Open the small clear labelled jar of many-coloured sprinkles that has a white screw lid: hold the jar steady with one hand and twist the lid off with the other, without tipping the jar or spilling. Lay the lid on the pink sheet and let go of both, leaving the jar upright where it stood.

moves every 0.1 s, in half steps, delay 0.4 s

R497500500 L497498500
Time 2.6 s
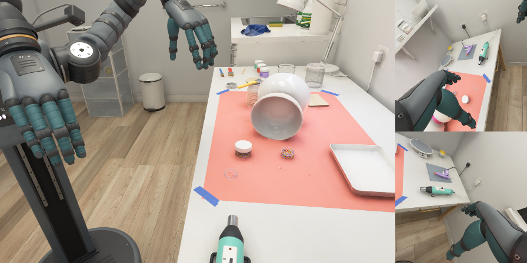C530 R444551338500600500563500422096t515488623i521606624m504606625r487607622l472604602e373497318 L491539407500600500437500578096t515512623i521394624m504394625r487393622l472396602e441511478

hold
Li501500500r500511501l500502501
Li502500500m501500500r500542494l502524507
Li502500500m502500500r502563467l506554496
Lr503549448l507560468
Ll505537455
Lr501503481l501510466
Ll500500486
Lr500500498l500498495
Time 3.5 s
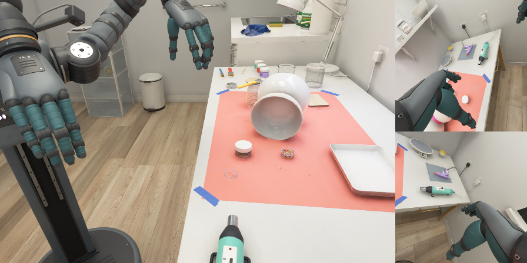C530 R444551338500600500563500422096t515488623i521606624m504606625r487607622l472604602e373497318 L491539407500600500437500578096t515512623i523395624m505394625r489451601l476439605e441511478

Rm500498500 Lr500499496l500499497
Ri498500500m500481499r500489501l500498501
Ri496500500m500456485r500458494l502476507 Lr500500498
Ri495500500m502446462r502437467l506446496 Lr500500499
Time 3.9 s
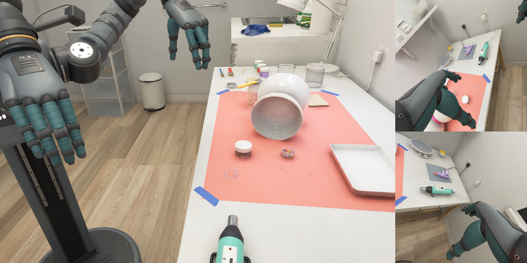C530 R444551338500600500563500422096t515488623i521606624m504606625r487607622l472604602e373497318 L491539407500600500437500578096t515512623i523394624m506394625r490460570l478462562e441511478

Rm502460457r503451448l507440468
Ri498500500m502484470l505463455
Rl501490466
Rm500499494l500500486
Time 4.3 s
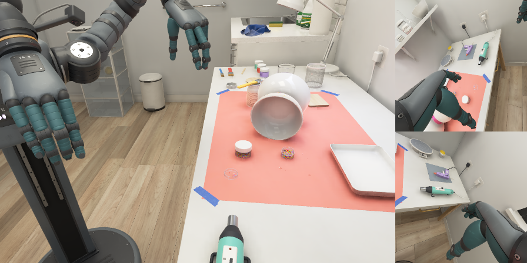C530 R444551338500600500563500422085t515488623i518605624m504571616r487575619l473588608e373497318 L491539407500600500437500578096t515512623i523394624m506394625r490460567l478461560e441511478

Rm500500496r500500498l500502495 Li500502501
Rm500500497r500501496l500501497 L506508500t500494501i500509501m500506500
L520522501t500489501i500513501m500512500
Rr500500498 L537540502t500492501i501505500m500512500
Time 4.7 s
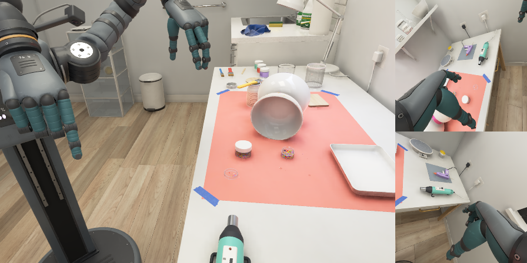C530 R444551338500600500563500422072t515488623i515605624m506544578r490540571l479538564e373497318 L491539407500600500437500578096t515512623i523394624m506394625r490460566l478461560e441511478

Rr500500499 L552554502t500494500i501503500m500505500
L562564501i500501500
L568568502t500489501i499507500m500504500r500500498l501500498
L571570502t500498500i500501500m500502500r500500499l501500500
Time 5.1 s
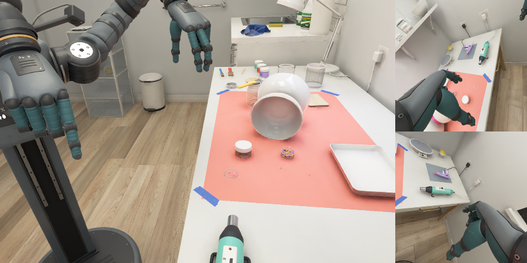C530 R444551338500600500563500422072t515488623i515606624m506544575r490540567l478539560e373497318 L494542407500600500437500578084t515504624i523406626m506403625r490460566l478461560e444513478

L571572502t500491500i500503500m500505500l500500499
L566572503t500503500i500498500m500499500r500500501l500500501
L564570503
L554566501
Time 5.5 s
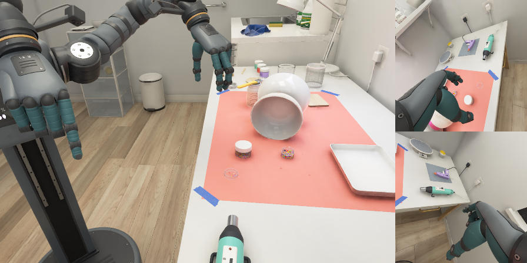C530 R444551338500600500563500422072t515488623i515606624m506544575r490540566l478539560e373497318 L511559407499600500437499578071t515496625i523410626m506408625r490460565l479461559e453518476

L541562501
L525554502
R496498501 L511546501
L500534500
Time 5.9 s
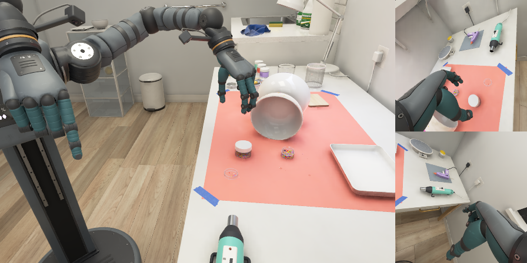C530 R444551338500600500563500422072t515488623i515606624m506544575r490540566l478539560e373497318 L525575408499600500437499578075t515498625i523408626m506408625r490460566l479461560e462525471

L497522500
L497512500
L497504500
hold
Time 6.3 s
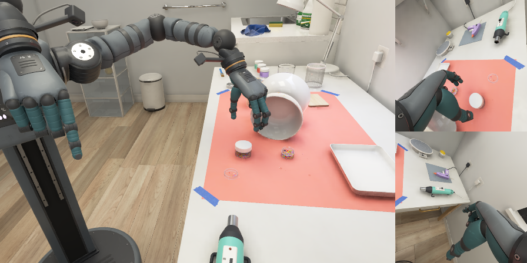C530 R444551338500600500563500422072t515488623i515606624m506544575r490540566l478539560e373497318 L529585408499600500437499578075t515498625i523408626m506407625r490460566l479461560e465528470

hold
hold
hold
hold
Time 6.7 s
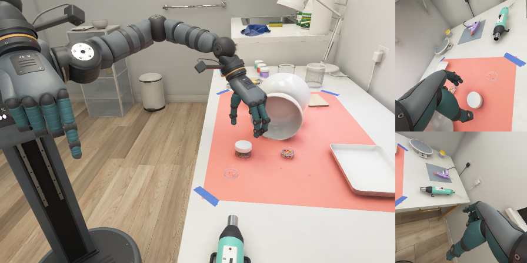C530 R444551338500600500563500422072t515488623i515606624m506544575r490540566l478539560e373497318 L529587408500600500437500578075t515498625i523408626m506407625r490460566l479461560e465528470

L496496501
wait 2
R498500501 L494502500t500502500m500501500
R503502503503500497500t500506502i500495502 L494516500t500498500i500504500m500505500
R508504503506498495500t500511502i500489502 L493532501
R514506504508498491500t500511501i500489501 L493544501i500504500m500505500
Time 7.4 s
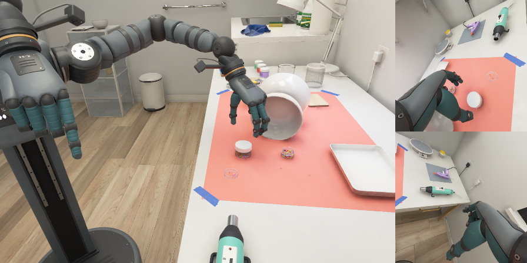C530 R444551338500600500563500422072t515488623i515606624m506544575r490540566l478539560e373497318 L529587408500600500437500578075t515498625i523408626m506407625r490460566l479461560e465528470

R517510504511498488500t500504500i500495500 L494548500t500498500i500504500m500505500
R521514508515496487500t500502499i500498499 L496544498t500498500i500504500m501505500
R525514510517496485500t500502500i500497500 L497534500i500504500m501505500
R528514510518496484500t500514501i500485501m500500498r500500498l501500498 L496522501t500498500i500504500m500505500
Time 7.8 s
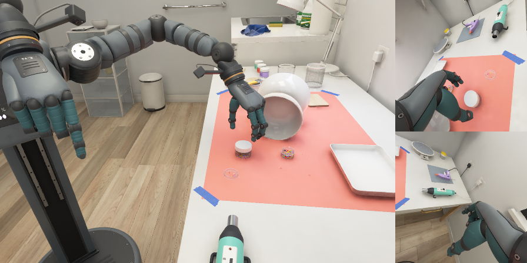C530 R446552339503600504564501423056t515498625i515595626m506544575r490540566l478539560e373498317 L528593408500600500437500578069t515497625i523412626m506412625r490460566l479461560e465528469

R528516510517494483500t500503500i500497500m500500499r500500499l501500499 L496514501t500498500i500504500m500505500
R529516509517494483500t500498500i500504500m500500501r500500501 Lt500498500i500504500m500505500
R529516509518496484500t500494499m500500501r500500501l500500501 Lt500497500i500505500m500505500
R529516509518496484500 Li500505500m500505500
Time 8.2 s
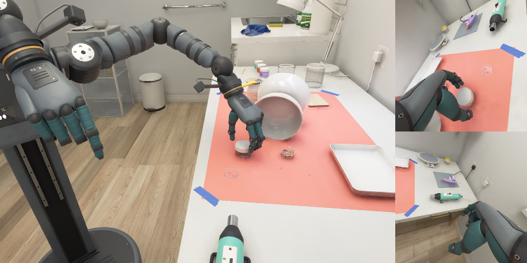C530 R453555342513598516566503425048t515503625i515588626m506544574r490540566l479539560e374503313 L528601408500600500437500578062t515495625i523417626m507419625r490460566l479461560e467530468

R529516509517496483500 Lt500497500i500505500m500505500
R529516509517496483500 Lt500497500i500505500m500505500
R528516510520496483500 Lt500496500i500506500m500505500
R528516510520496483500 Lt500496500i500506500m500505500
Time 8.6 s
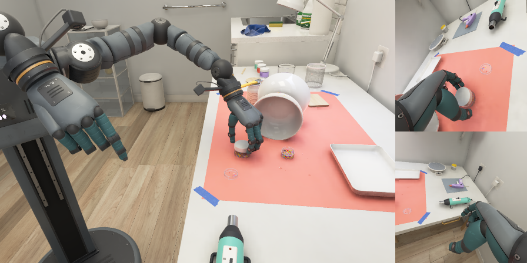C530 R460558344524592530569505428051t515501624i515592626m506544574r490540566l479539560e375510309 L527602408500600500437500578053t515492625i523423626m506425625r490460566l479461560e467530468

R531516510517496483500 Lt500500499i500506500m500501500
R531518510517496483500 Li500506500
R529518512517496483500 L497496500t500492499i500503499m500504498
R529518509518496484500 L497478500499504498500t501476497i499508497m499511496r500500498l500500498
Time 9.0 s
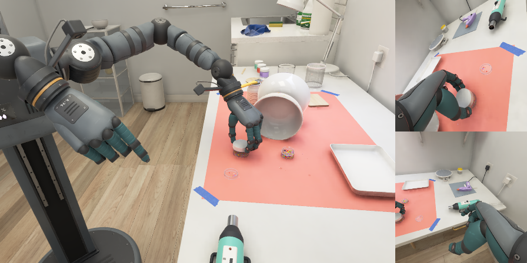C530 R468562347534584543572506431052t515501624i515592626m506544574r490540566l479539560e376518306 L527602408500600500437500578044t515489625i523430626m506430626r490460566l479461560e467530468

R529516509518496484500 L496456498499508498500t502469495i499511496m499513495r500500497l501500497
R531516510517496483500 L492434491500512500500t502472495i499512497r500500497
R529518512517494483500 L487424482500518500500t502471494i498514496m500515495r500500497l501499497
R531518510518496484500 L486438478500526500500t502470494r500500497
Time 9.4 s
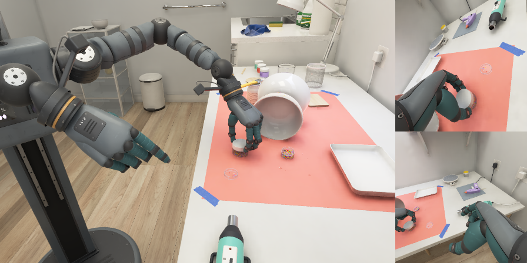C530 R475566350542573554575506434052t515501624i515592626m506544574r490540566l479539560e378527304 L527600408500600500438500579041t515488624i524432625m506432625r490460566l479461559e467530469

R531518510518496484500 L486462478500532500500i498515496r500500497l500500498
R532518512517496483500 L485474476500536500500t502469493m499516494r500500497l500500498
R531518510517496483500 L483476475500536500500t502468493l500500498
R528516510518496484500 L481476472500536500500t502467492i498515495r500499497l500499498
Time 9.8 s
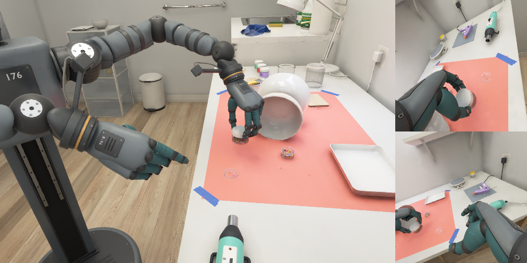C530 R483569352548559565578505438052t515501624i515592626m506544574r490540566l479539560e381538304 L526586404500600500450500586040t515487624i523432625m506432625r490460562l479460556e466529469

R528516510518496484500 L481476469500536500500t502466492i498516495m500516494l500499498
R526516509515496484500 L479476468500536500500m500517494
R524514509514498485500 L479478468500536500500t503465491m500517493r499499499l500499499
R521510508512498489500 L479480468500536500500t503464491i498517495l500499499
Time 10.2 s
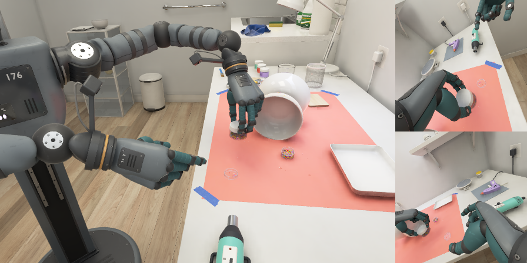C530 R490572355551544574581504442052t515501624i515592626m506544574r490540566l479539560e384549307 L523581399500600500475500597040t515487624i524433625m506432625r491460558l479460553e470534466

R518510508511498491500 L479482468500536500500m499518493r499499499
R514510507509498492500 L479482468500536500500t503463490i497518494m498518492r500499499
R510508505509498492500 L479484468500536500500t503462490m498519492
R508504503508500493500 L475484463500536500500r500499500
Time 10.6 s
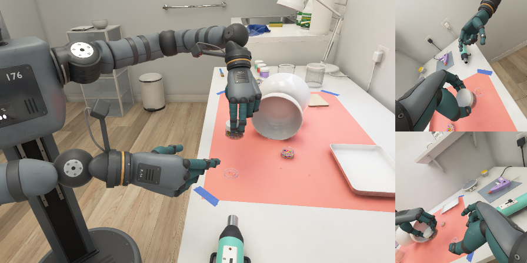C530 R497575357553529580583501444052t515501624i515592626m506544574r490540566l479539560e388557311 L518576390500600500506500600039t515487624i524433625m507432625r490458557l478458551e475540460

R505504503505500496500 L471484458500536500500t504461489i498519494
L473488457500534500500
R498500501 L476492460500532500500
R497498503 L478496466500530500500
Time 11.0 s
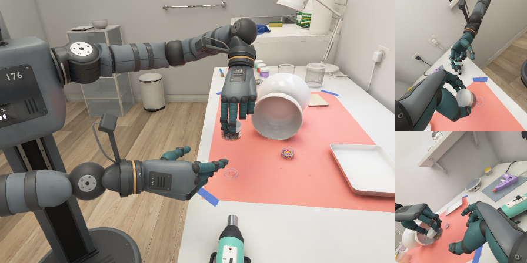C530 R500577358553521582584500445052t515501624i515592626m506544574r490540566l479539560e390561314 L514573383500600500533500594039t515487624i523433625m505432625r490457556l478458551e481546449

L481496472500528500500
L483498478500522500500
L486498481500518500500
L490498485500512500500
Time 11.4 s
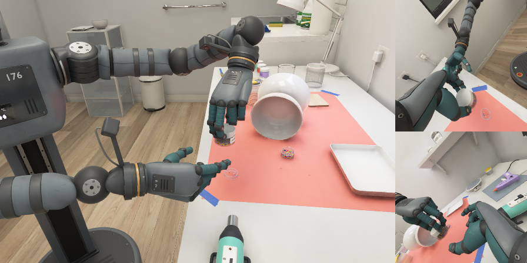C530 R501577358553521582584500445052t515501624i515592626m506544574r490540566l479539560e391561315 L510571375500600500553500585039t516487624i525433626m505432625r490457556l478458551e485548437

L492498491500508500500
L495498497
hold
L496498501
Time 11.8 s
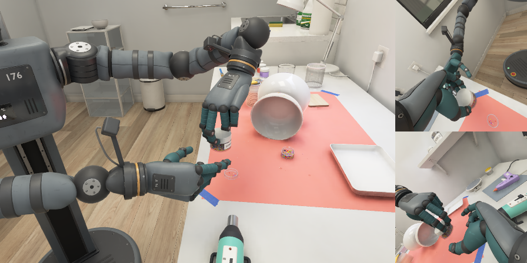C530 R501577358553521582584500445052t515501624i515592626m506544574r490540566l479539560e391561315 L508571370500600500564500577039t516487624i525433626m505432625r490457556l478458551e486549431

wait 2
Lt502461489i496519493
hold
R494498502
R493496504
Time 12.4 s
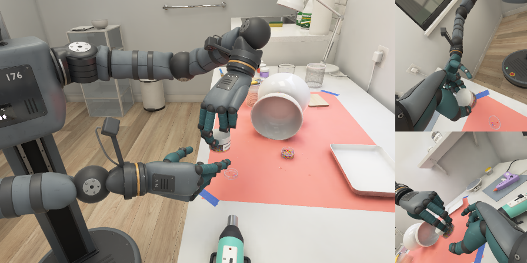C530 R501577358553521582584500445052t515501624i515592626m506544574r490540566l479539560e391561315 L507571370500600500565500576039t516487624i525433626m505432625r490457556l478458551e486549430

R494498502
hold
hold
hold
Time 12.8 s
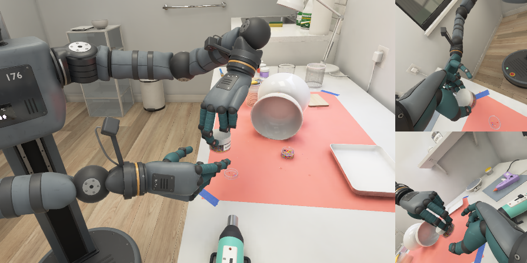C530 R500577359553521582584500445052t515501624i515592626m506544574r490540566l479539560e390561315 L507571370500600500565500576039t516487624i522433625m505432625r490457556l478458551e486549430

R507496517t500506500i500497499
R520492535
R528494547t500506500i500496500
R528498547t500505500i500494500 Lt501461489
R524502540t500505500i500494500
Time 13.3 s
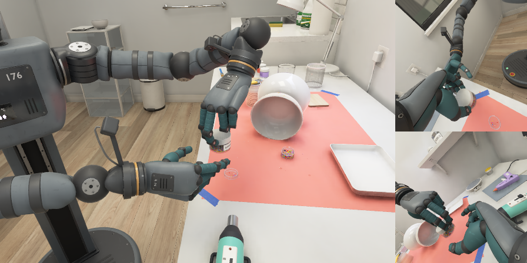C530 R501577359553521582584500445052t515501624i515592626m506544574r490540566l479539560e391562316 L507571370500600500565500576039t516487624i522433625m505432625r490457556l478458551e486549430

R518504532t500504500i500495500
R510502523t500504500i500494500
R503500516t500503500i500495500 L496498498499502498500
Rt500503500i500495500
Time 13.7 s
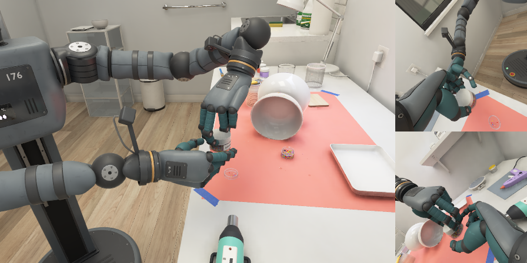C530 R507576369553521582584500446041t515509624i515585625m506544574r490540566l479539560e398563324 L507571370500600500565500576039t515487624i522433625m505432625r490457556l478458551e486549430

R498498510t500503500i500495500
Rt500504500i500495500
Rt500499500i500496500
Ri500496500
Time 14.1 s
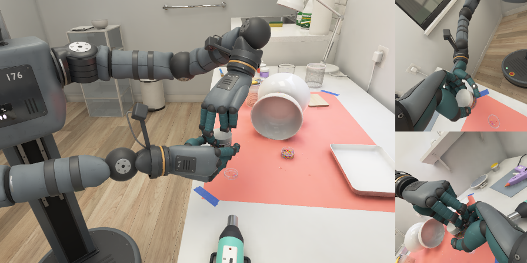C530 R510577372554521582583500445033t515513624i516579625m506543572r490540566l479539560e400564327 L508571370500600500566500576039t514488624i522434625m505433625r490457556l478458551e486549430

Ri500496500
Ri500496500
Rt500508500i500494499
Rt501523497i502481495m500501500r500500497l500500498
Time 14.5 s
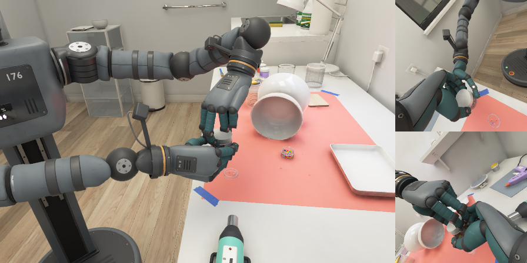C530 R510577372554521582583500445030t515514624i516573625m506543572r490540566l479539560e400564327 L508571370501600500566499575039t514488624i522434625m505433625r490457556l478458551e486549430

Rt502535491i504469488m500500497 L495496497498498501500
Rt503537489i505466486m500500497r500500497l501500497 L495496497498488501500
Rt503538488i506465486m500500497r500500497 L495498497497474500500
Rm500500497r500500497l501501497 L496498495499456498500i499517494
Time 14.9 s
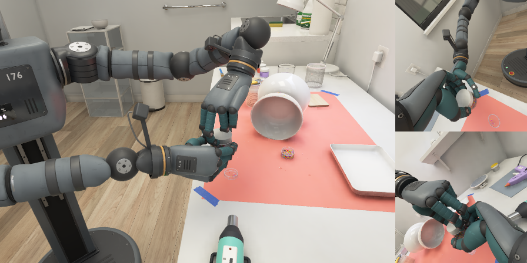C530 R510577372554521581583500445027t515515624i515571625m506543571r490540566l479539560e400564327 L508571370501600500566499575039t515488624i522434625m505433625r490457556l478458551e486549430

Ri505464485m500500497r500500497 L499496496500438500500
Rt505535489m500500497r500500497l500500498 L499496496498418501500
Rl500500498 L500496497497404500500t510461489m500520491
Rm500500499r500501497l500500498 L503498500499400498500t514461490
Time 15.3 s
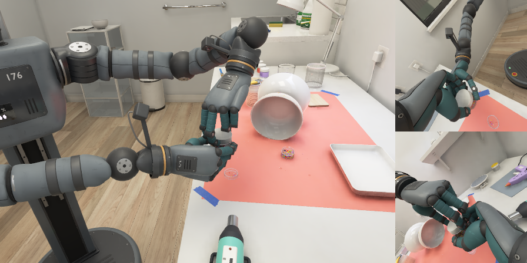C530 R510578372554521582584500445024t514518624i517570625m506544567r490540562l479539556e400564327 L508571370500600500555499584039t512488624i523434625m505433625r490457556l478458551e485549435

L506498500499400498500t518461490
Ri505467485l500501498 L508498501499398498500t523461490
Rr499501499 L510498502500396500500t525461490
L505498503500396500500
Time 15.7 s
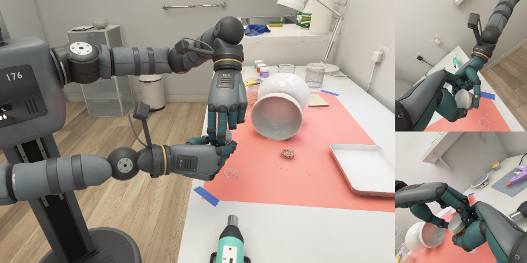C530 R510577373553521582584501446022t516519624i516568625m506546562r491540559l479540553e401563327 L508571370500600501496499600037t502486623i525436624m507432626r490457556l478458551e481546449

R498498501502502499500 L500500503499396498500t509460489i496519494e520514447
Rt503537488i506469486r500502499l500501500 L498498501499396498500
L497498503500398500500t500461489m500517492e524514412
L496500501502416499500e518494426
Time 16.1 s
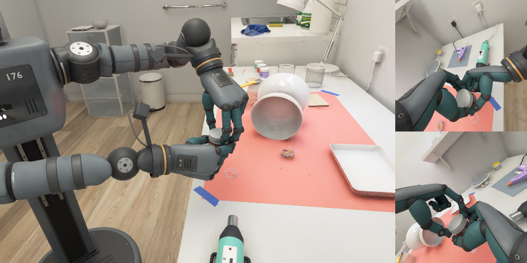C530 R510577373553522582584500446023t515518624i515566625m506546560r490541557l479541551e400563327 L509571370499600501429499571039t518487624i524433625m506433625r490457556l478458551e481546448

L494498500502440499500t499461489e511462455
Re504498505 L496498501502452499500e507438475
L495498504500454500500e501434477
L496498501500452500500e499434472
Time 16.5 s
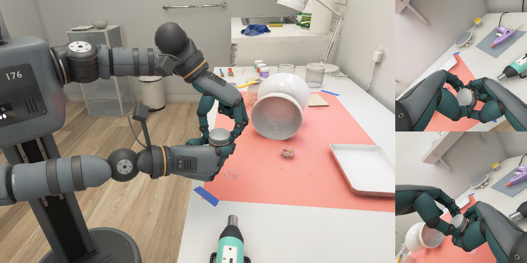C530 R510578372553521582584500445023t516518624i515566625m506546560r490543556l478542551e400564327 L510571371499600499400499504039t520487624i523433626m506434625r490457556l478458551e486547433

R495496504 L496498501501442502500e496430459
L494498502501432502500e492432451
L494496505500424500500e487434442
L494498505500410500500e480438432
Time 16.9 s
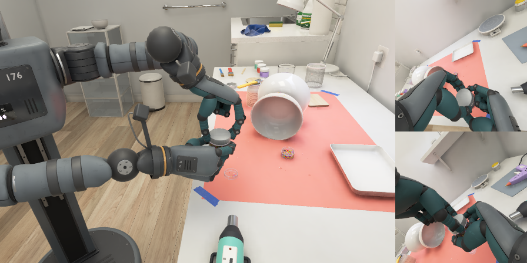C530 R510578372553521582584500445023t516518624i515566625m506546560r490543556l478542551e400564327 L510571371500600499406500467039t517487624i523433626m507432625r490457556l478458551e486534429

L493496504500408500500e478448429
L493494501500422500500e481468439
L494496500500446500500e487484458
L496496501500472500500
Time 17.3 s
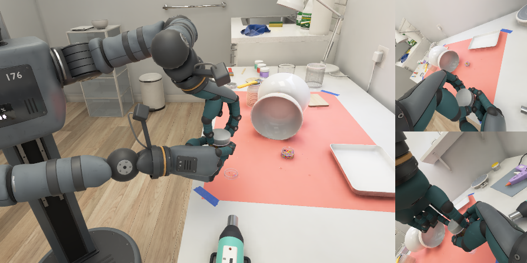C530 R510578372553521582584500445023t516518624i515566625m506546560r490543556l478542551e400564327 L509571372500600499435500424039t516487624i523433626m507432625r490457556l478458551e484520417

Rt501537488m500499502 L497496500
hold
hold
Lt501476496i499512497m499512496
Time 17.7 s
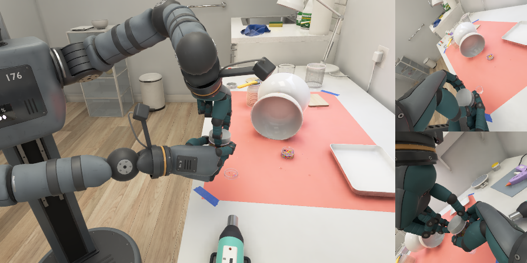C530 R510578372553521582584500445023t516518624i515566625m506546561r490543556l478542551e400564327 L509571373501600500479501402039t517487624i523433626m507432625r490457556l478458551e481515409

Lt500496500i500502500m500502500
Lt500501500i500499500m500499500
R494496505 Lt500501500i499499500m500499500
Lt501501500i499498500m500499500
Lt501502500i500498500m500498500
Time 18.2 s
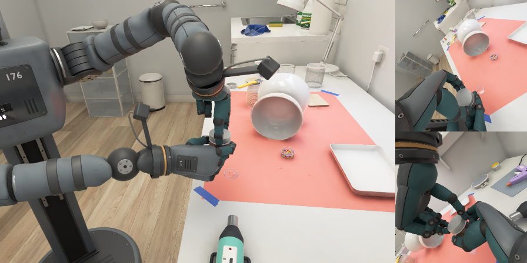C530 R510578372553521582584500445023t516518624i515566625m506546561r490543556l478542551e400564327 L509571373501600501481501402040t517487624i523432626m507432625r490457556l478458551e481515409

Lt500504499i500490499m500492499r500501502l500501502
Rt499531491i505474490 Lt499506500i501484499m500484500r500503504l501502503
Rt498526493i504479492 Lt498503500i501488500m500486500r500502506l501502505
Rt498527493i501479492 Lt499499500m500493500r500501504l500501504
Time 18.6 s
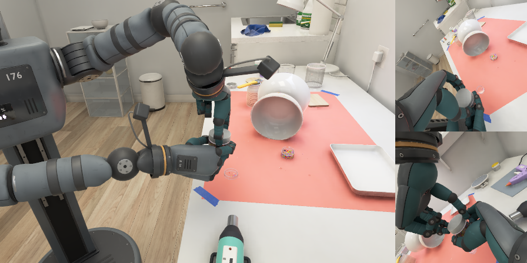C530 R510577373553521582584500445023t516518624i515566625m506546561r490543556l478542551e400564327 L509571373501600500481500402045t517489624i523429626m507429625r490457556l478458551e481515409

L494498500500506500500t499497500m499500500
L495496494500520500500i500501500m500502500r500500502l500500502
Rt502527493 L495494491500534500500m500501500r500500502
L496494495500546500500r500500502l501500502
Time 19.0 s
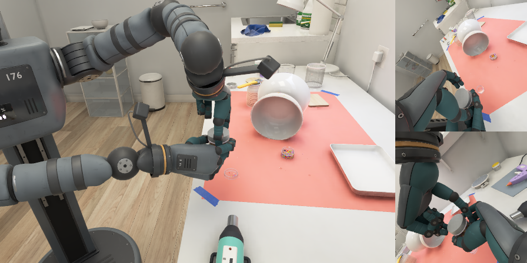C530 R510577373553521582584500446023t514517624i518566625m506546561r490543556l478542551e400564328 L509571372500600500481500402065t516494624i524414626m507413625r490460562l479460556e481515409

L496496501500562500500r500500502
L497496503500582500500r500500502e502492554
L497496500500594500500l500500501
L497498500500600500500
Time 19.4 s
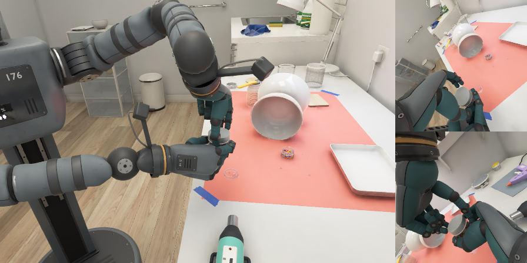C530 R510577373553521582584500446024t514517624i515566625m506546560r490543556l478542551e400564327 L508570371500600500463500407061t515492624i524415626m507415625r490460564l478460558e481514412

L497498500500602500500
L496498501500602500500
L496498501500602500500
L497498503500602500500
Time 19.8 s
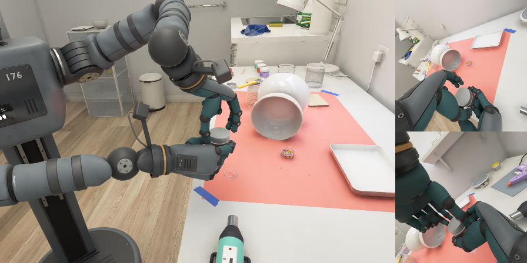C530 R510577373553521582584500446024t515517624i515566625m506546560r490543556l478542551e400564327 L508570371500600500415500447061t515492624i524415626m507415625r490460566l479460559e482514427

L498498501502600499500
L497500500500598497500
L497500500499594498500
L497500503500592500500
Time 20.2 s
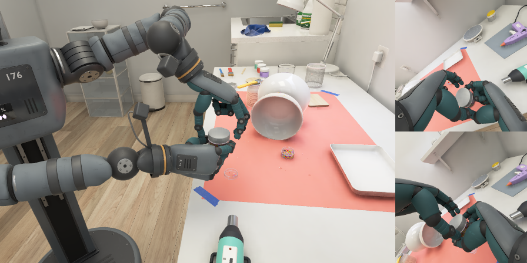C530 R510577373553521582584500446024t515517624i515566625m506546560r490543556l478542551e400564327 L508569371499600500402499522061t515492624i524415626m507415625r490460566l479461560e480526447

Rt501531492i504476491 L497500503502590499500
L497500500502590499500
Rt501527494i504479493 L497500500500590500500
Rt501529493i504478492 L494500500500594500500
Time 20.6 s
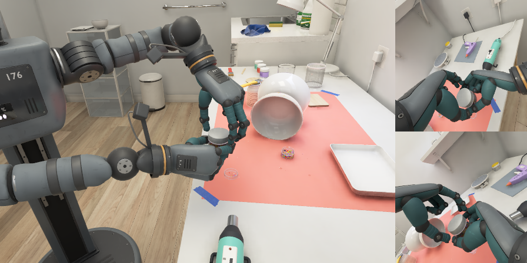C530 R510578372554521582584500445024t515517624i515566625m506546560r490543556l478542551e400564327 L508569371500600500441500581062t515492624i523415626m507415625r490460566l479461560e478534455

Rt501533491i504474490 L494502500499600498500
Rt502536489i503471488 L494502500499592498500m500498501
Rt501529493i500478492 L496502498499574498500
Rt502527493i499480492 L494500500500550500500
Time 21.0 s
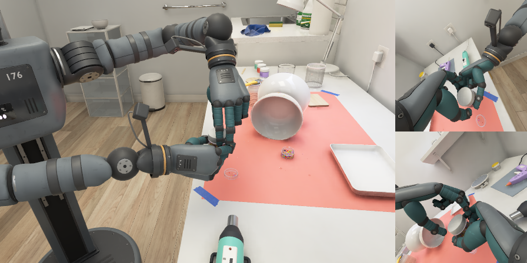C530 R510577373553521582584500445024t515517624i517566625m506546561r490543556l478542551e400564327 L509570371500600501505500600060t515492624i524416626m506417625r490460566l479461560e481531449

L496500501500522500500
Lm500501500
hold
hold
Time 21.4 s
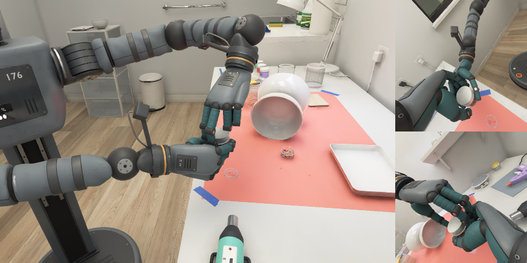C530 R510577373553521582584500445023t514517624i516566625m506546561r490543556l478542551e400564327 L508570371500600500562500579061t515492624i524416626m506414626r490460566l479461560e484529436

Lt500494500i500504500m500505500
hold
Li500504500m500505500
Lt500496500i500505500m500506500
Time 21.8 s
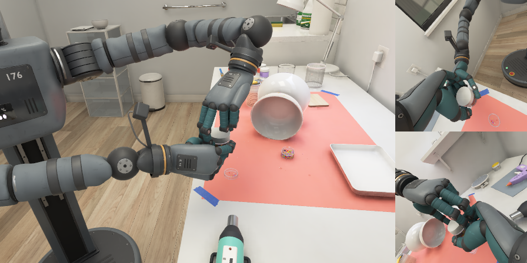C530 R510577373553521582584500446024t515517624i515566625m506546561r490543556l478542551e400564327 L508570371500600500566500575061t515492624i524416626m506415626r490460566l479461560e485529436

Lt500496500i500505500m500506500
Lt500496500i500505499m500506499
Lt500501500i500506500m500506500
Li500505500m500501500
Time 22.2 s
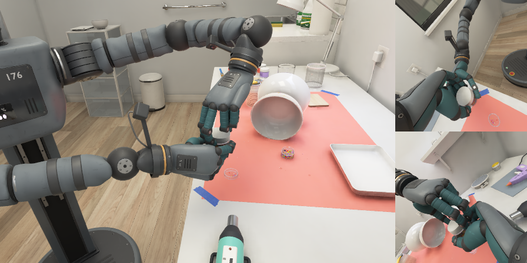C530 R510577373553521582584500446024t515517624i515566625m506546561r490543556l478542551e400564327 L508570371500600500566500575049t515486624i524421626m506422626r490460566l479461560e485529436

Lt500492499i500503500m500503499
Lt501476496i499508498m500509497r500500497l500500498
Lt503464490i498514496m500515494
Lt504463489i498517496m499517494r500500497l501500497
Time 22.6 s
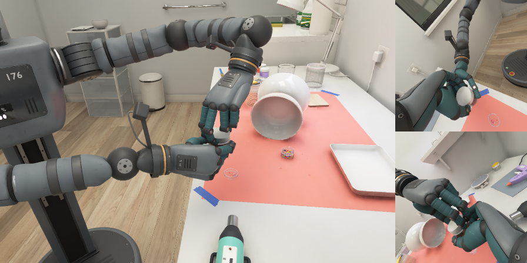C530 R510577373553521582584500446024t515517624i515566625m506546561r490543556l478542551e400564327 L508570371500600500566500575044t515486624i524426626m506427626r490460566l479461560e485529436

L496498501500488500500t504463488i498519495m499519493r500500497
L496498501500464500500r500500497l501499498
L496498501500436500500r500500497l501500498
Rt501531492i504476491 L496498501500414500500t505463488r500500497l500500498
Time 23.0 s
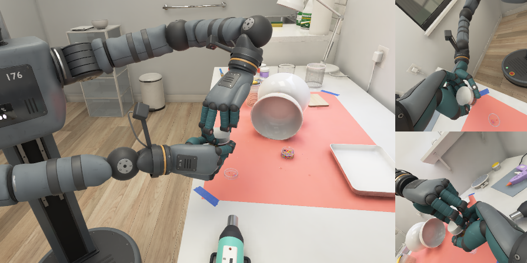C530 R510577373553521582584500446024t515517624i515566625m506546561r490543556l478542551e400564327 L508570371500600500565500576039t515481624i524427625m506428625r490460563l479460557e485529436

Rt501532491i504475490 L496498501500406500500
Rt501533491 L496498501500406500500r500499497l500500498
Rt502536489i505471488 L496498498500408500500
Rt503538488i506470487 L496498498500410500500
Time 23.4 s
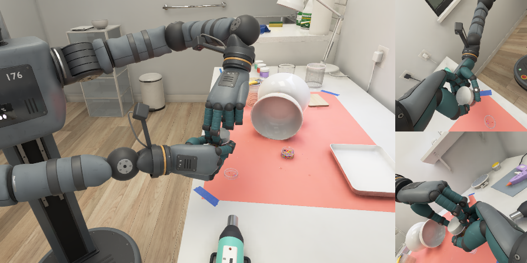C530 R510577373553521582584500446023t515517624i515566625m506546561r490543556l478542551e400564327 L509571371500600500527500596039t514481624i524427625m506428625r490460560l479460554e482532447

L496498498499412498500t506463488i497519495r500499499l500499499
Rt502534490i502474489 L497498500499408498500
Rt502536489i505472488 L496498498498404501500e512466468
Rt503538488i506470487 L497498497498402501500r499499499l500499499
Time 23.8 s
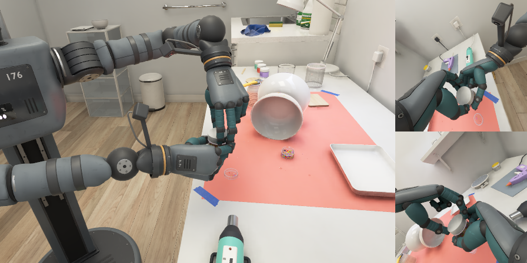C530 R510577372553521582584500446023t515517624i516565625m506546561r490543556l478542551e400564327 L508570371500600501452499588039t514481624i524427625m506428625r490459557l479460552e478535455

L499496498500396500500
L497498500502392499500
L499498498502392499500
L499498498500392500500e509460399
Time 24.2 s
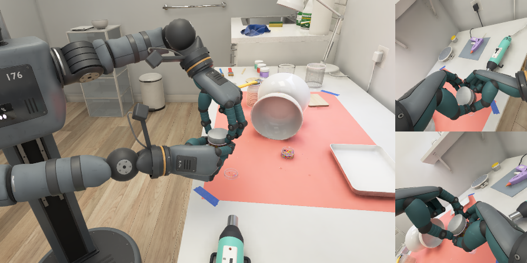C530 R510577372553521582584500445023t515518624i517565625m506546561r490543556l478542551e400564327 L508570371500600499410500544039t514482624i523427625m506428625r490458556l478459552e480530449

L499498498500392500500
L497498500503392500500e494470402
L497498500503390500500t507462487m500518494r500499500e485468404
Rt503541486i507465484 L496496498502400499500e485480420
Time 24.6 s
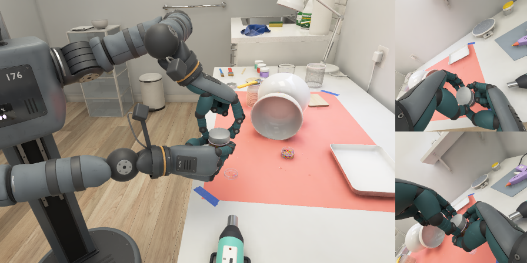C530 R510577372553521582584500445023t515518624i515566625m506546561r490543556l478542551e400564327 L508570371500600499406499466039t514482624i523427625m506428625r490458556l478458551e483521431

L496496498500420500500e488492438
L499496498500446500500e489494457
L500490500500474500500
L497488500
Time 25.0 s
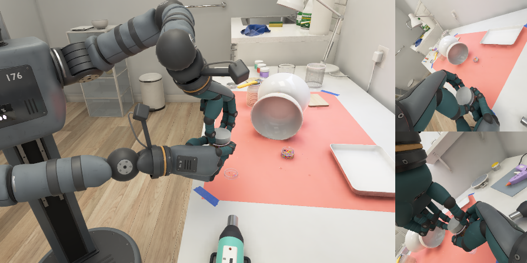C530 R510577372553521582584500445023t516518624i515566625m506546561r490543556l478542551e400564327 L508570371500600500457500410039t515482624i523427625m506428625r490457556l478458551e482515412

hold
hold
hold
hold
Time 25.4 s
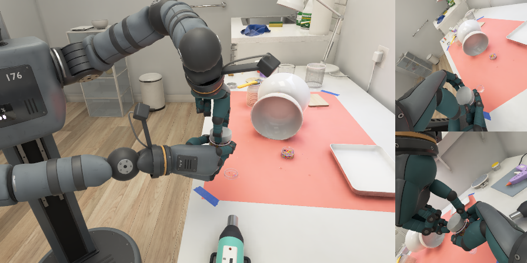C530 R510577373553521582584500445022t519519624i515566625m506546561r490543556l478542551e400564327 L508569371500600500481500402039t516481624i523426625m506428625r490457556l478458551e480513408

hold
Lt503463488
hold
hold
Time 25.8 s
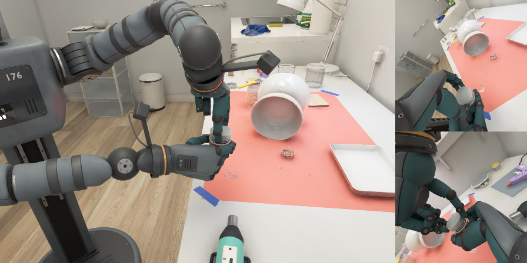C530 R510577373553521582584500445022t519519624i515566625m506546561r490543556l478542551e400564327 L508569371500600500481500402039t516481624i523426625m506428625r490457556l478458551e480513408

hold
hold
hold
L497486500500512500500
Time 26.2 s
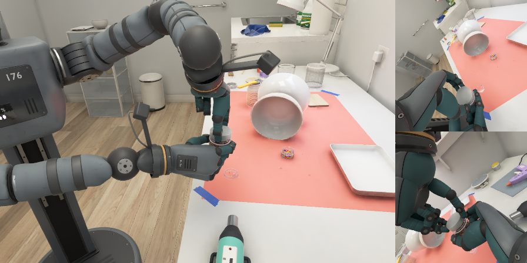C530 R510577373553521582584500445022t519519624i515566625m506546561r490543556l478542551e400564327 L508569371500600500481500402039t516481624i523426625m506428625r490457556l478458551e480513408

L501474502500528500500e494482508
L517470507500542500500
Rt500538488i506467486 L536476516501554502500
Rt499531492i505474490 L558490526501562502500
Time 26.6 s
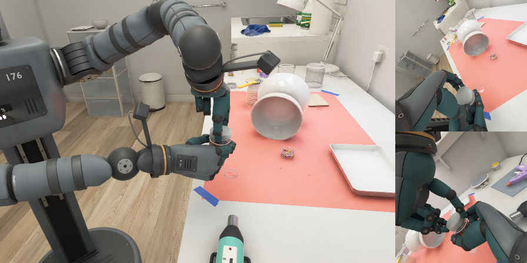C530 R510577373553521582584500445022t519519624i515566625m506546561r490543556l478542551e400564327 L508568371500600500477500403039t516481624i523426625m506428625r490457556l478458551e480513409

L576504532502564499500
L580528533500560497500
L577550533500552500500t502463488e519554555
L570568529500542500500e521570542
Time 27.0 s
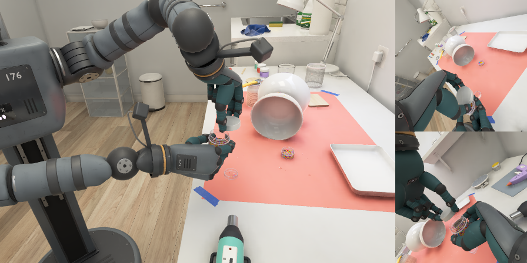C530 R510577373553521582584500446023t518518624i517566625m506546561r490543556l478542551e400564327 L517563374499600500442499418039t516481624i523426625m506428625r490457556l478458551e480511417

L563580527500532497500e516566531
L554586525500530497500e510552523
L547588520499530498500e507550517
L534586515499520498500e507542505
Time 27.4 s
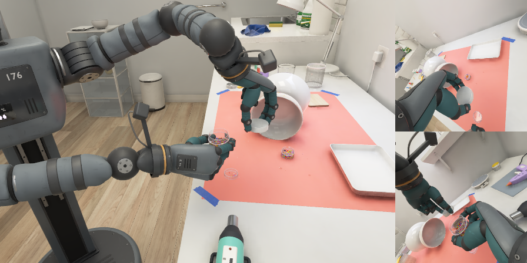C530 R510577373553521582584500445023t516518625i520566626m506546562r490543556l478542551e400564327 L534573381499600500415499447039t516481624i523427625m506428625r490457556l478458551e484521429

L522582513500510500500e508536491
L509570508500506500500e507526486
L501556502t501463488
L497542500499502498500
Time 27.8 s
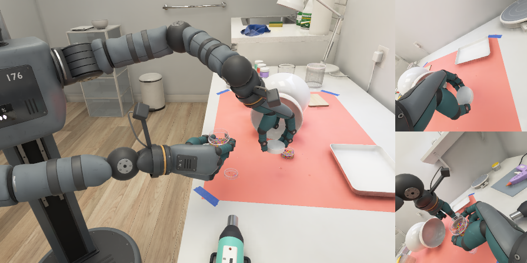C530 R510577373553521582584500445023t516518625i520566626m506546562r490543556l478542551e400564327 L545592385500600500406500465039t516481624i523427625m506428625r490457556l478458551e485531434

L496530501
L496514501
hold
hold
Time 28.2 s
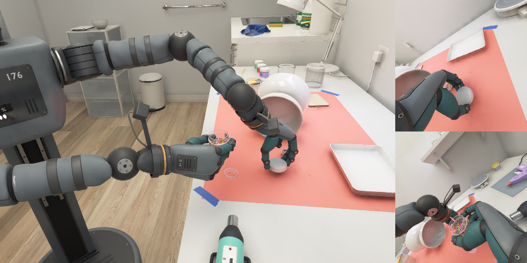C530 R510577373553521582584500445023t516518625i520566626m506546562r490543556l478542551e400564327 L547605386500600500405500469039t515481624i523427625m506428625r490457556l478458551e486536432

Lt502472492i499515496m500513496
Lt500490498i500505499m500505499
Lt500501500i500499500m500499500
Lt500501500i499499500
Rt503531492 Lt500501500i499498500m500498500
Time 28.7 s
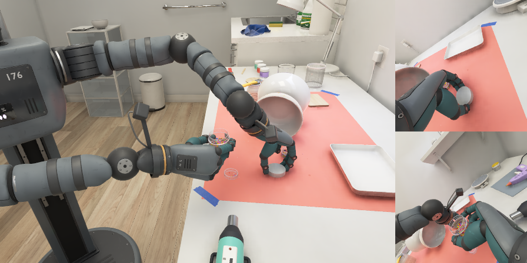C530 R510577373553521582584500445023t516518625i520566626m506546562r490543556l478542551e400564327 L547607386500600500405500469039t514481624i523427625m506428625r490457556l478458551e486537432

Lt500501500i500498500m500498500
Lt500505500i500494500m500495500r500501501l500501501
Lt501509500i500490500m500490500r500501502l500500503
Lt501507500i500492500r500502506l500501503
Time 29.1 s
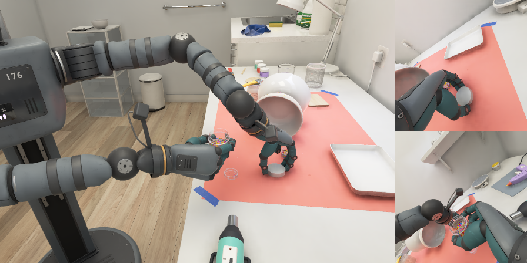C530 R510577373553521582584500446023t516518625i520566626m506546562r490543556l478542551e400564327 L547607386500600500405500469044t514484624i523425625m506426626r490457556l478458551e486536432

Lt501503500i500497500r500501504l501502506
Lr500502504
Lr500502503l500500503
Lt500499500r500501503l500500502
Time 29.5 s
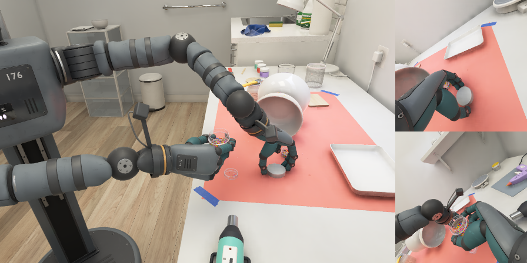C530 R510577373553521582584500446023t517518625i520566626m506546562r490543556l478542551e400564327 L547607386500600500405500469058t515491624i523416625m506418626r490458558l478459553e486536432

hold
Lr500499502
Ll501500501
hold
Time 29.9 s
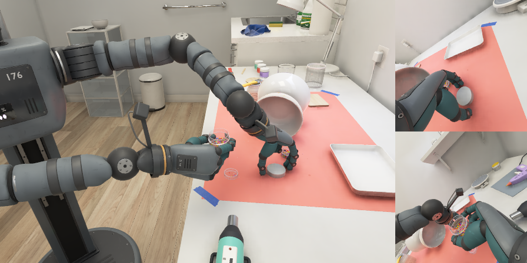C530 R510577373553521582584500446023t517518625i520566626m506546562r490543556l478542551e400564327 L547607386500600500405500469061t515492624i523415625m506415626r490461564l478460558e486536432

L498496501500502500500
L498484501500504500500
L497466500500508500500
L493444498500512500500
L490428498500516500500
L483428496500526500500
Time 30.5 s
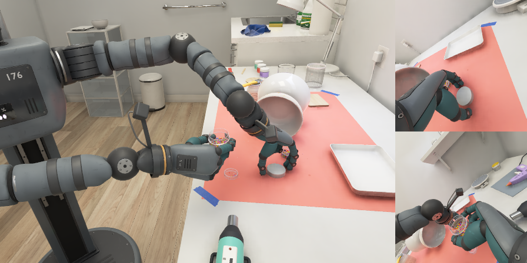C530 R510577373553521582584500446023t517518625i520566626m506546562r490543556l478542551e400564327 L547606386500600500405500470061t515491624i523415625m506415626r490460566l479461560e486536433

L478436493500538500500
L478448493500550500500
L478460493500560500500
L476464494500564500500
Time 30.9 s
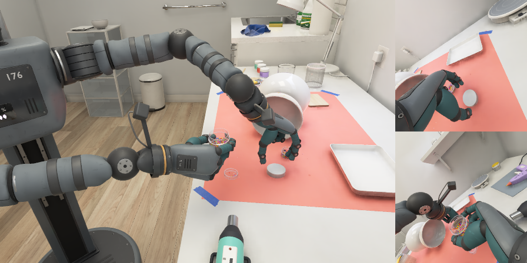C530 R510577373553521582584500446023t517518625i520566626m506546562r490543556l478542551e400564327 L546594386500600500402500480061t515491624i523415625m506415626r490460566l479461560e484533439

L475462493500566500500
L472458490500566500500
L469458490500564500500
L469458490500564500500
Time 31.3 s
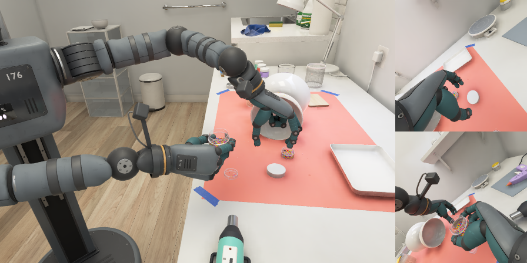C530 R510577373553521582584500446023t517518625i520566626m506546562r490543556l478542551e400564327 L541583384500600500403500525061t515491624i523415625m506415626r490460566l479461560e481535448

L471460491499566498500
L471466491500566500500e501484492
L468468491502564499500e507480483
L465466488500564497500
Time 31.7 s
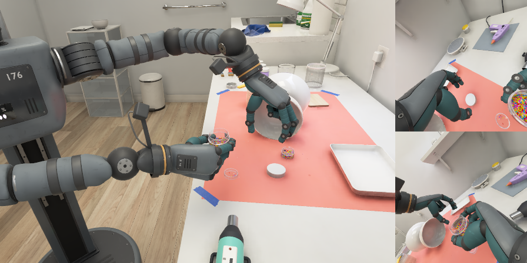C530 R510577373553521582584500446023t517518625i520566626m506546562r490543556l478542551e400564327 L535574381500600500427500568061t515491624i523415625m506415626r490460566l479461560e479535452

L458470486500566500500
L449474481500566500500
L440478478500564500500
L438488478500564500500
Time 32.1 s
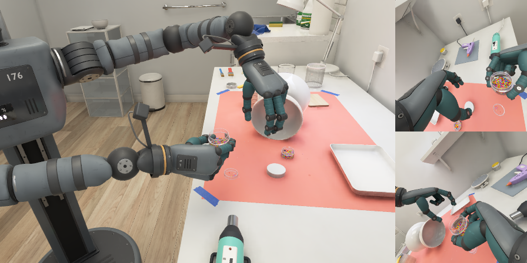C530 R510577373553521582584500445023t517518625i520566626m506546562r490543556l478542551e400564327 L530568379500600500462500592061t515491624i523415625m506415626r490460566l479461560e480533451

L439496479500562500500
L451504484500552500500
L463510488500540500500
L474526491500524500500
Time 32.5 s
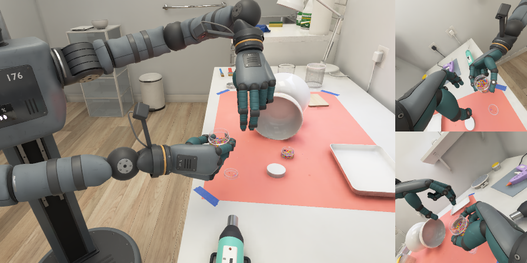C530 R510577373553521582584500445023t517518625i520566626m506546562r490543556l478542551e400564327 L517563374500600500516500599061t515491624i523415625m506415626r490460566l479461560e482530445

L482538495
L492536499
L496526501
L496512501
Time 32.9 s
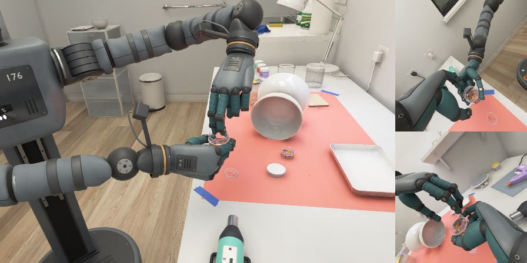C530 R510577373553521582584500445023t517518625i520566626m506546562r490543556l478542551e400564327 L510564371500600500544500590061t515491624i523415625m506415626r490460566l479461560e483530441

hold
hold
hold
Lt500495500i501505500m500505500
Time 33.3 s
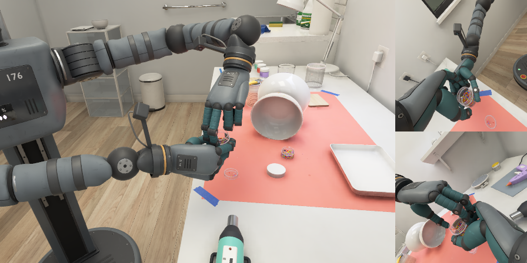C530 R510577373553521582584500446023t517518625i520566626m506546562r490543556l478542551e400564327 L508571371500600500546500589061t515491624i523415625m506415626r490460566l479461560e483532443

hold
Lt500495500i500505500m500505500
Lt500496500i500505500m500505500
Lt500496500i500505500m500506500
Lt500496500i500505500m500506500
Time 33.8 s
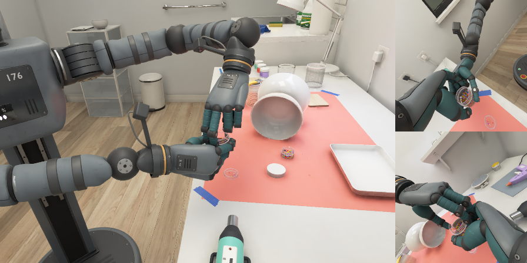C530 R510577373553521582584500446023t517518625i520566626m506546562r490543556l478542551e400564327 L508572371500600500546500589053t515487624i524420625m506419626r490460566l479461560e483532443

Lt500496500i500506500m500506500
L497500500t500501500i500505500m500506500
Lt500499500i500501500m500501500
Lt500490498i499504499m500504498r500500499l500500499
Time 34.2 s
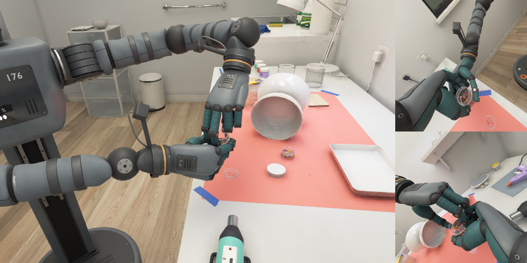C530 R510577373553521582584500445023t517518625i520566626m506546562r490543556l478542551e400564327 L508571371500600500546500589043t515484624i524425626m506426626r490460566l479461560e483532443

Lt501480496i499508498m500507497r500500497l500500497
Lt502476494i499511497m500510496
Lt502478495r500500497l501500497
Lt503478495i498513497m500512496r500500497
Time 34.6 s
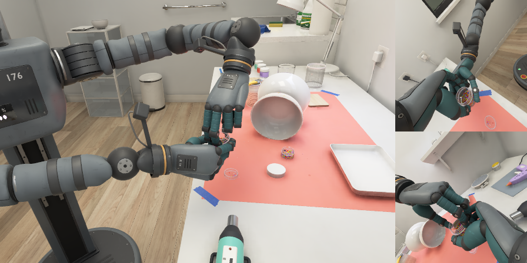C530 R510577373553521582584500446023t517518625i520566626m506546562r490543556l478542551e400564327 L508572371500600500546500589041t515483624i524427626m506428626r490460565l479461560e483532443

Ll501499498
Rt504531491 Lr500500497l500500498
hold
Lr500499497l500500498
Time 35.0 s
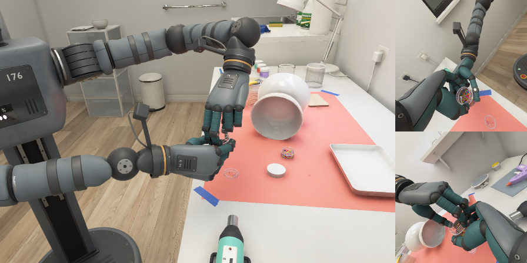C530 R510578373553521582584500446023t516518625i520566626m506546562r490543556l478542551e400564327 L508571371500600500546500589036t514480624i524428625m506429625r490460561l479461556e483532442

Rt504530492i499474490
Rt502515497i499487496m500500501
Rt499500500i501500500m500500501 Lr500499499l500499498
Rt499499500i504501500m500500501
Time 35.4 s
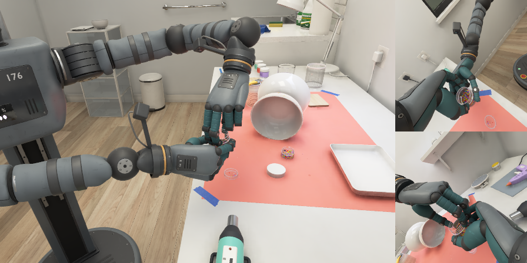C530 R510577373553521582584500446023t517518625i520566626m506546561r490543556l478542551e400564327 L508571371500600500546500589036t514480624i524429625m506430625r490460558l479460554e483532442

Rt500499500i502501500
Rt501499500i501501500 Lt504477495i499511498r499499499l500499499
Rt501499500i501504500
Rt500494499i499512500m500501504r500498504l501498502
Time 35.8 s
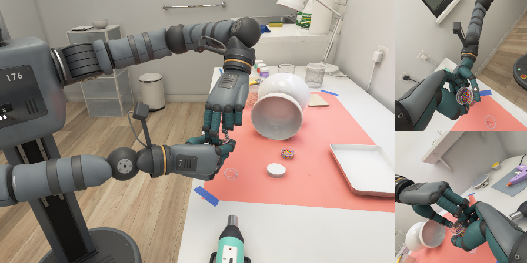C530 R510577373553521582584500446026t516515625i519568626m506546562r490543556l478542551e400564327 L508571371500600500546500589036t515480624i524429625m506430625r490459557l478459551e483532442

Rt499489499i497516500m500498506l500499503
Rt499492500i496513500m500498509r500498507l500498505
Rt499498500m500498512r500500504l500500504
Ri498502499m500500511r500500504l500500502 L496496498500500500500m500509497r500499500
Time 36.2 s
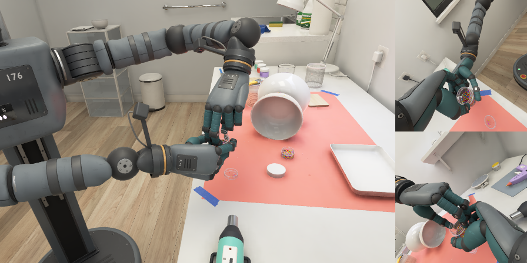C530 R510577373553521582584500445032t516513625i520573626m506546563r490543557l478541552e400564327 L508572371500600500546500589036t516480624i524429625m506430625r490458556l478458551e483532443

Rt500502500m500500510l500500502
R489498496m500501508r500500502 L496488498
R479498482i499501500 L496476501
R468500464m499500504r500499501l501500501 L502474511499496498500t500476494
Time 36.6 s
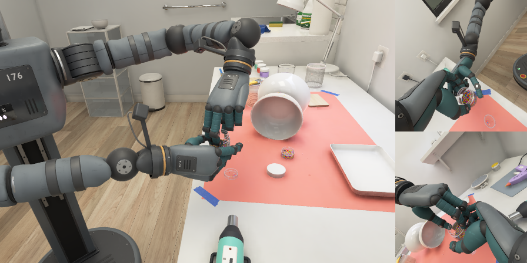C530 R510577372554521582584500445043t515506624i516586625m506543574r490541564l478540557e400564327 L509572371500600501546499589036t517481624i524430625m506431625r490457556l478458551e483532443

R465500454m500499496r500499501l501500501 L512484529500488500500e493496517
R469498458m500500493 L524494551500478500500
R474498467l500499501 L534502572500470500500
R481500482m500500497 L535512576500468500500
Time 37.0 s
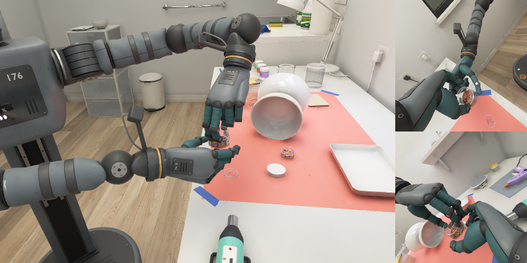C530 R506577366553521582584500445043t515507624i515587625m506544582r490540565l478540558e396564322 L510568373501600500544500590036t516481624i524429625m506430625r490457556l478458551e483532443

L533518567500466500500
L526522551500464500500
R497498500 L519524539500464500500
L513526533500462500500
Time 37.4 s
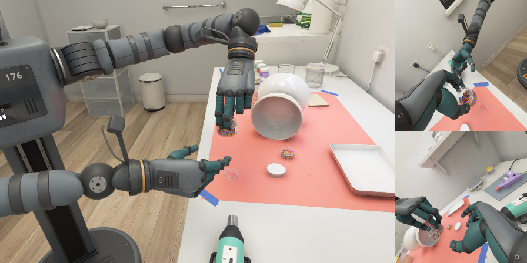C530 R502577360553521582584500445043t515507624i515587625m506544575r490540566l478539559e392562316 L516569386500600500526500597036t515480624i524429625m506430625r490457556l478458551e479535453

L513530533502462499500
L514532531502462499500
L512532529500462500500t503477494
L511530528500464500500
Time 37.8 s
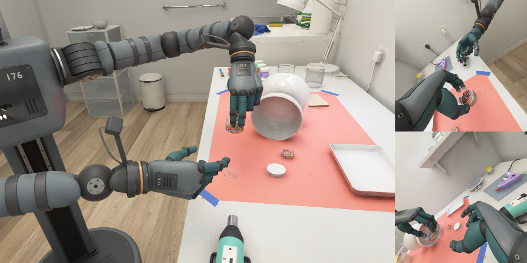C530 R502577360553521582584500445043t515507624i515587625m506543574r490540566l478539560e392561316 L521575396500600500498500600036t515480624i524429625m506430625r490457556l478458551e474540461

L510530526500464500500
L509534522500468500500e482516516
L507538520500474497500e486516512
L506544516500482497500
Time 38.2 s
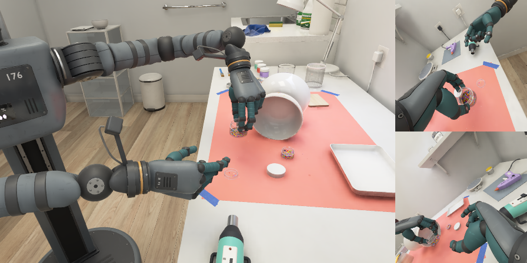C530 R502577360553521582584500446043t515507624i515587625m506543574r490540566l478539560e392561316 L525582402500600500470500595035t515480624i524429625m506430625r490457556l478458551e469544467

L503552513500490500500
L501550507500494500500
L498542504500496500500
L496532501500496500500
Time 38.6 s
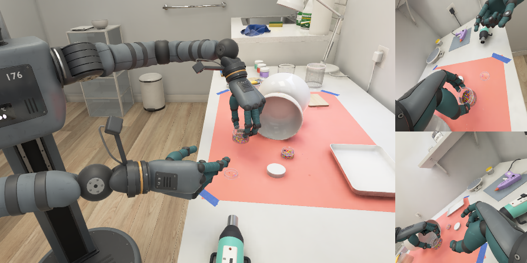C530 R502577360553521582584500445043t515507624i515587625m506543574r490540566l478539560e392561316 L527591407500600500451500587035t516480624i524429625m506430625r490457556l478458551e466547470

L497524500
L497512500
hold
hold
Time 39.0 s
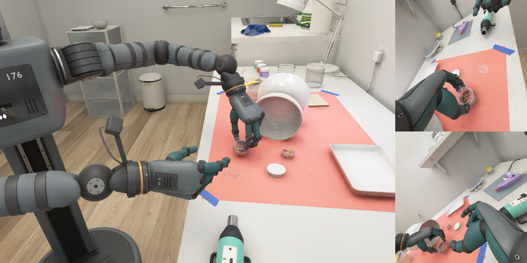C530 R502577360553521582584500445043t515507624i515587625m506543574r490540566l478539560e392561316 L528601408500600500448500585035t516480624i524429626m506430625r490457556l478458551e465547471

hold
hold
Lt502485497i499508498m499506498
Lt500496500i500502500m500502500
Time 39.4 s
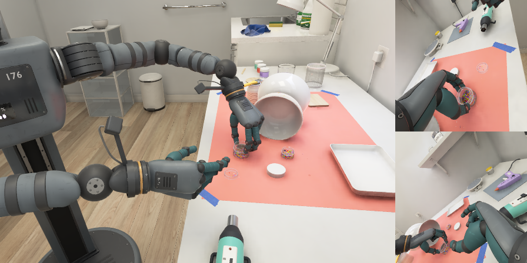C530 R502577360553521582584500445043t515507624i515587625m506543574r490540566l478539560e392561316 L528602408500600500447500585035t516480624i524429625m506430625r490457556l478458551e465547471

Lt500501500i500499500m500499500
L497500500t500501500i500499500m500498500
Lt500501500i500498500m500497500
L497500500t500502500i500497500m500497500
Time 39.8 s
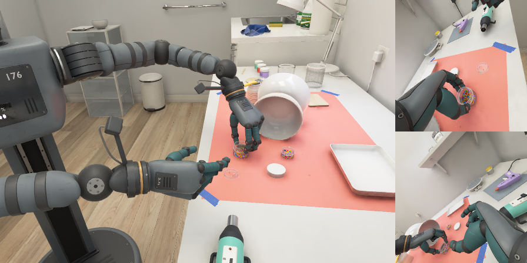C530 R502577360553521582584500445043t515507624i515587625m506543574r490540566l478539560e392561316 L528603408500600500447500585036t516481624i524428625m506430625r490457556l478458551e465547471

Lt500506500i500492500m500492500r500501502l500501501
Lt500511500i499488500m500488500r500503503l501502505
Lt499507500i499491500r500502506l500501504
Lr500501504l501502504
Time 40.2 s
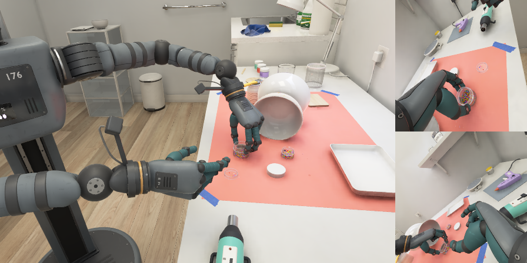C530 R502577360553521582584500446043t515507624i515587625m506543574r490540566l478539560e392561316 L528603408500600500447500585042t516483624i524426626m506427625r490457556l478458551e465547471

Ll501501504
Lr500500502l501501504
L497492500t500499500r500500502
L497474500r500500502
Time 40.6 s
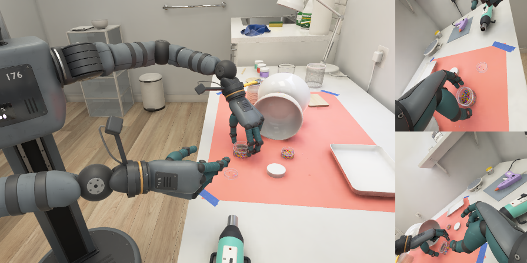C530 R502577360553521582584500446043t515507624i515587625m506543574r490540566l478539560e392561316 L528603408500600500447500585062t515492624i524415626m506415625r490460561l478460555e465547471

L497452500r500500502
L497430500r500500502
L496420501
L496420501
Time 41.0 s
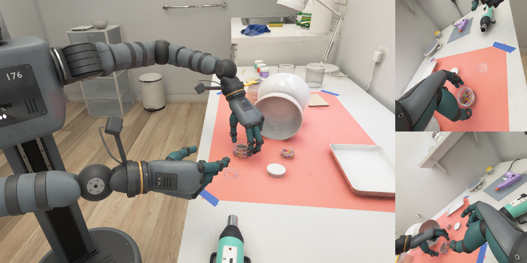C530 R502577360553521582584500446043t515507624i515587625m506543574r490540566l478539560e392561316 L528599408500600500447500585061t515491624i524415626m506415625r490460564l479461559e465547471

L497428500e514496488
L499440498e512500487
L497454500i500501500
L497476500
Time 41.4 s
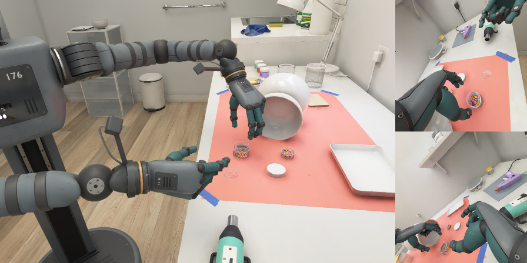C530 R502577360553521582584500446043t515507624i515587625m506543574r490540566l478539560e392561316 L527583408500600500447500585061t515491624i524415626m506415625r490460566l479461559e466546470

hold
hold
hold
hold
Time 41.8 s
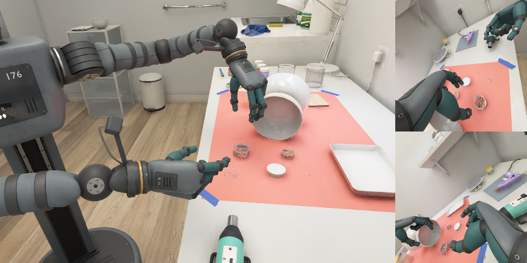C530 R502577360553521582584500445043t515507624i515587625m506543574r490540566l478539560e392561316 L528575408500600500447500585061t515491624i523415626m506415625r490460566l479461559e467546469

hold
hold
hold
hold
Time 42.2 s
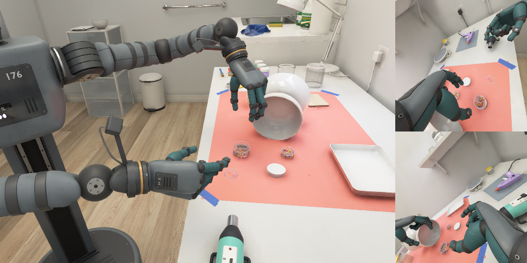C530 R502577360553521582584500446043t515507624i515587625m506543574r490540566l478539560e392561316 L528575408500600500447500585061t515491624i523415626m506415625r490460566l479461559e467546469

hold
hold
hold
hold
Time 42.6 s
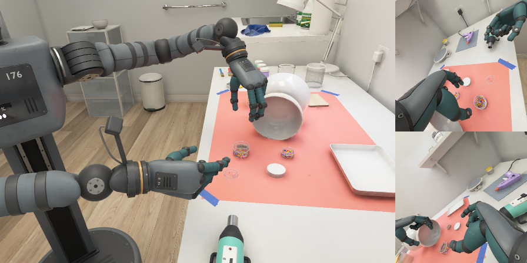C530 R502577360553521582584500446043t515507624i515587625m506543574r490540566l478539560e392561316 L528575408500600500447500585061t515491624i523415626m506415625r490460566l479461559e467546469

done
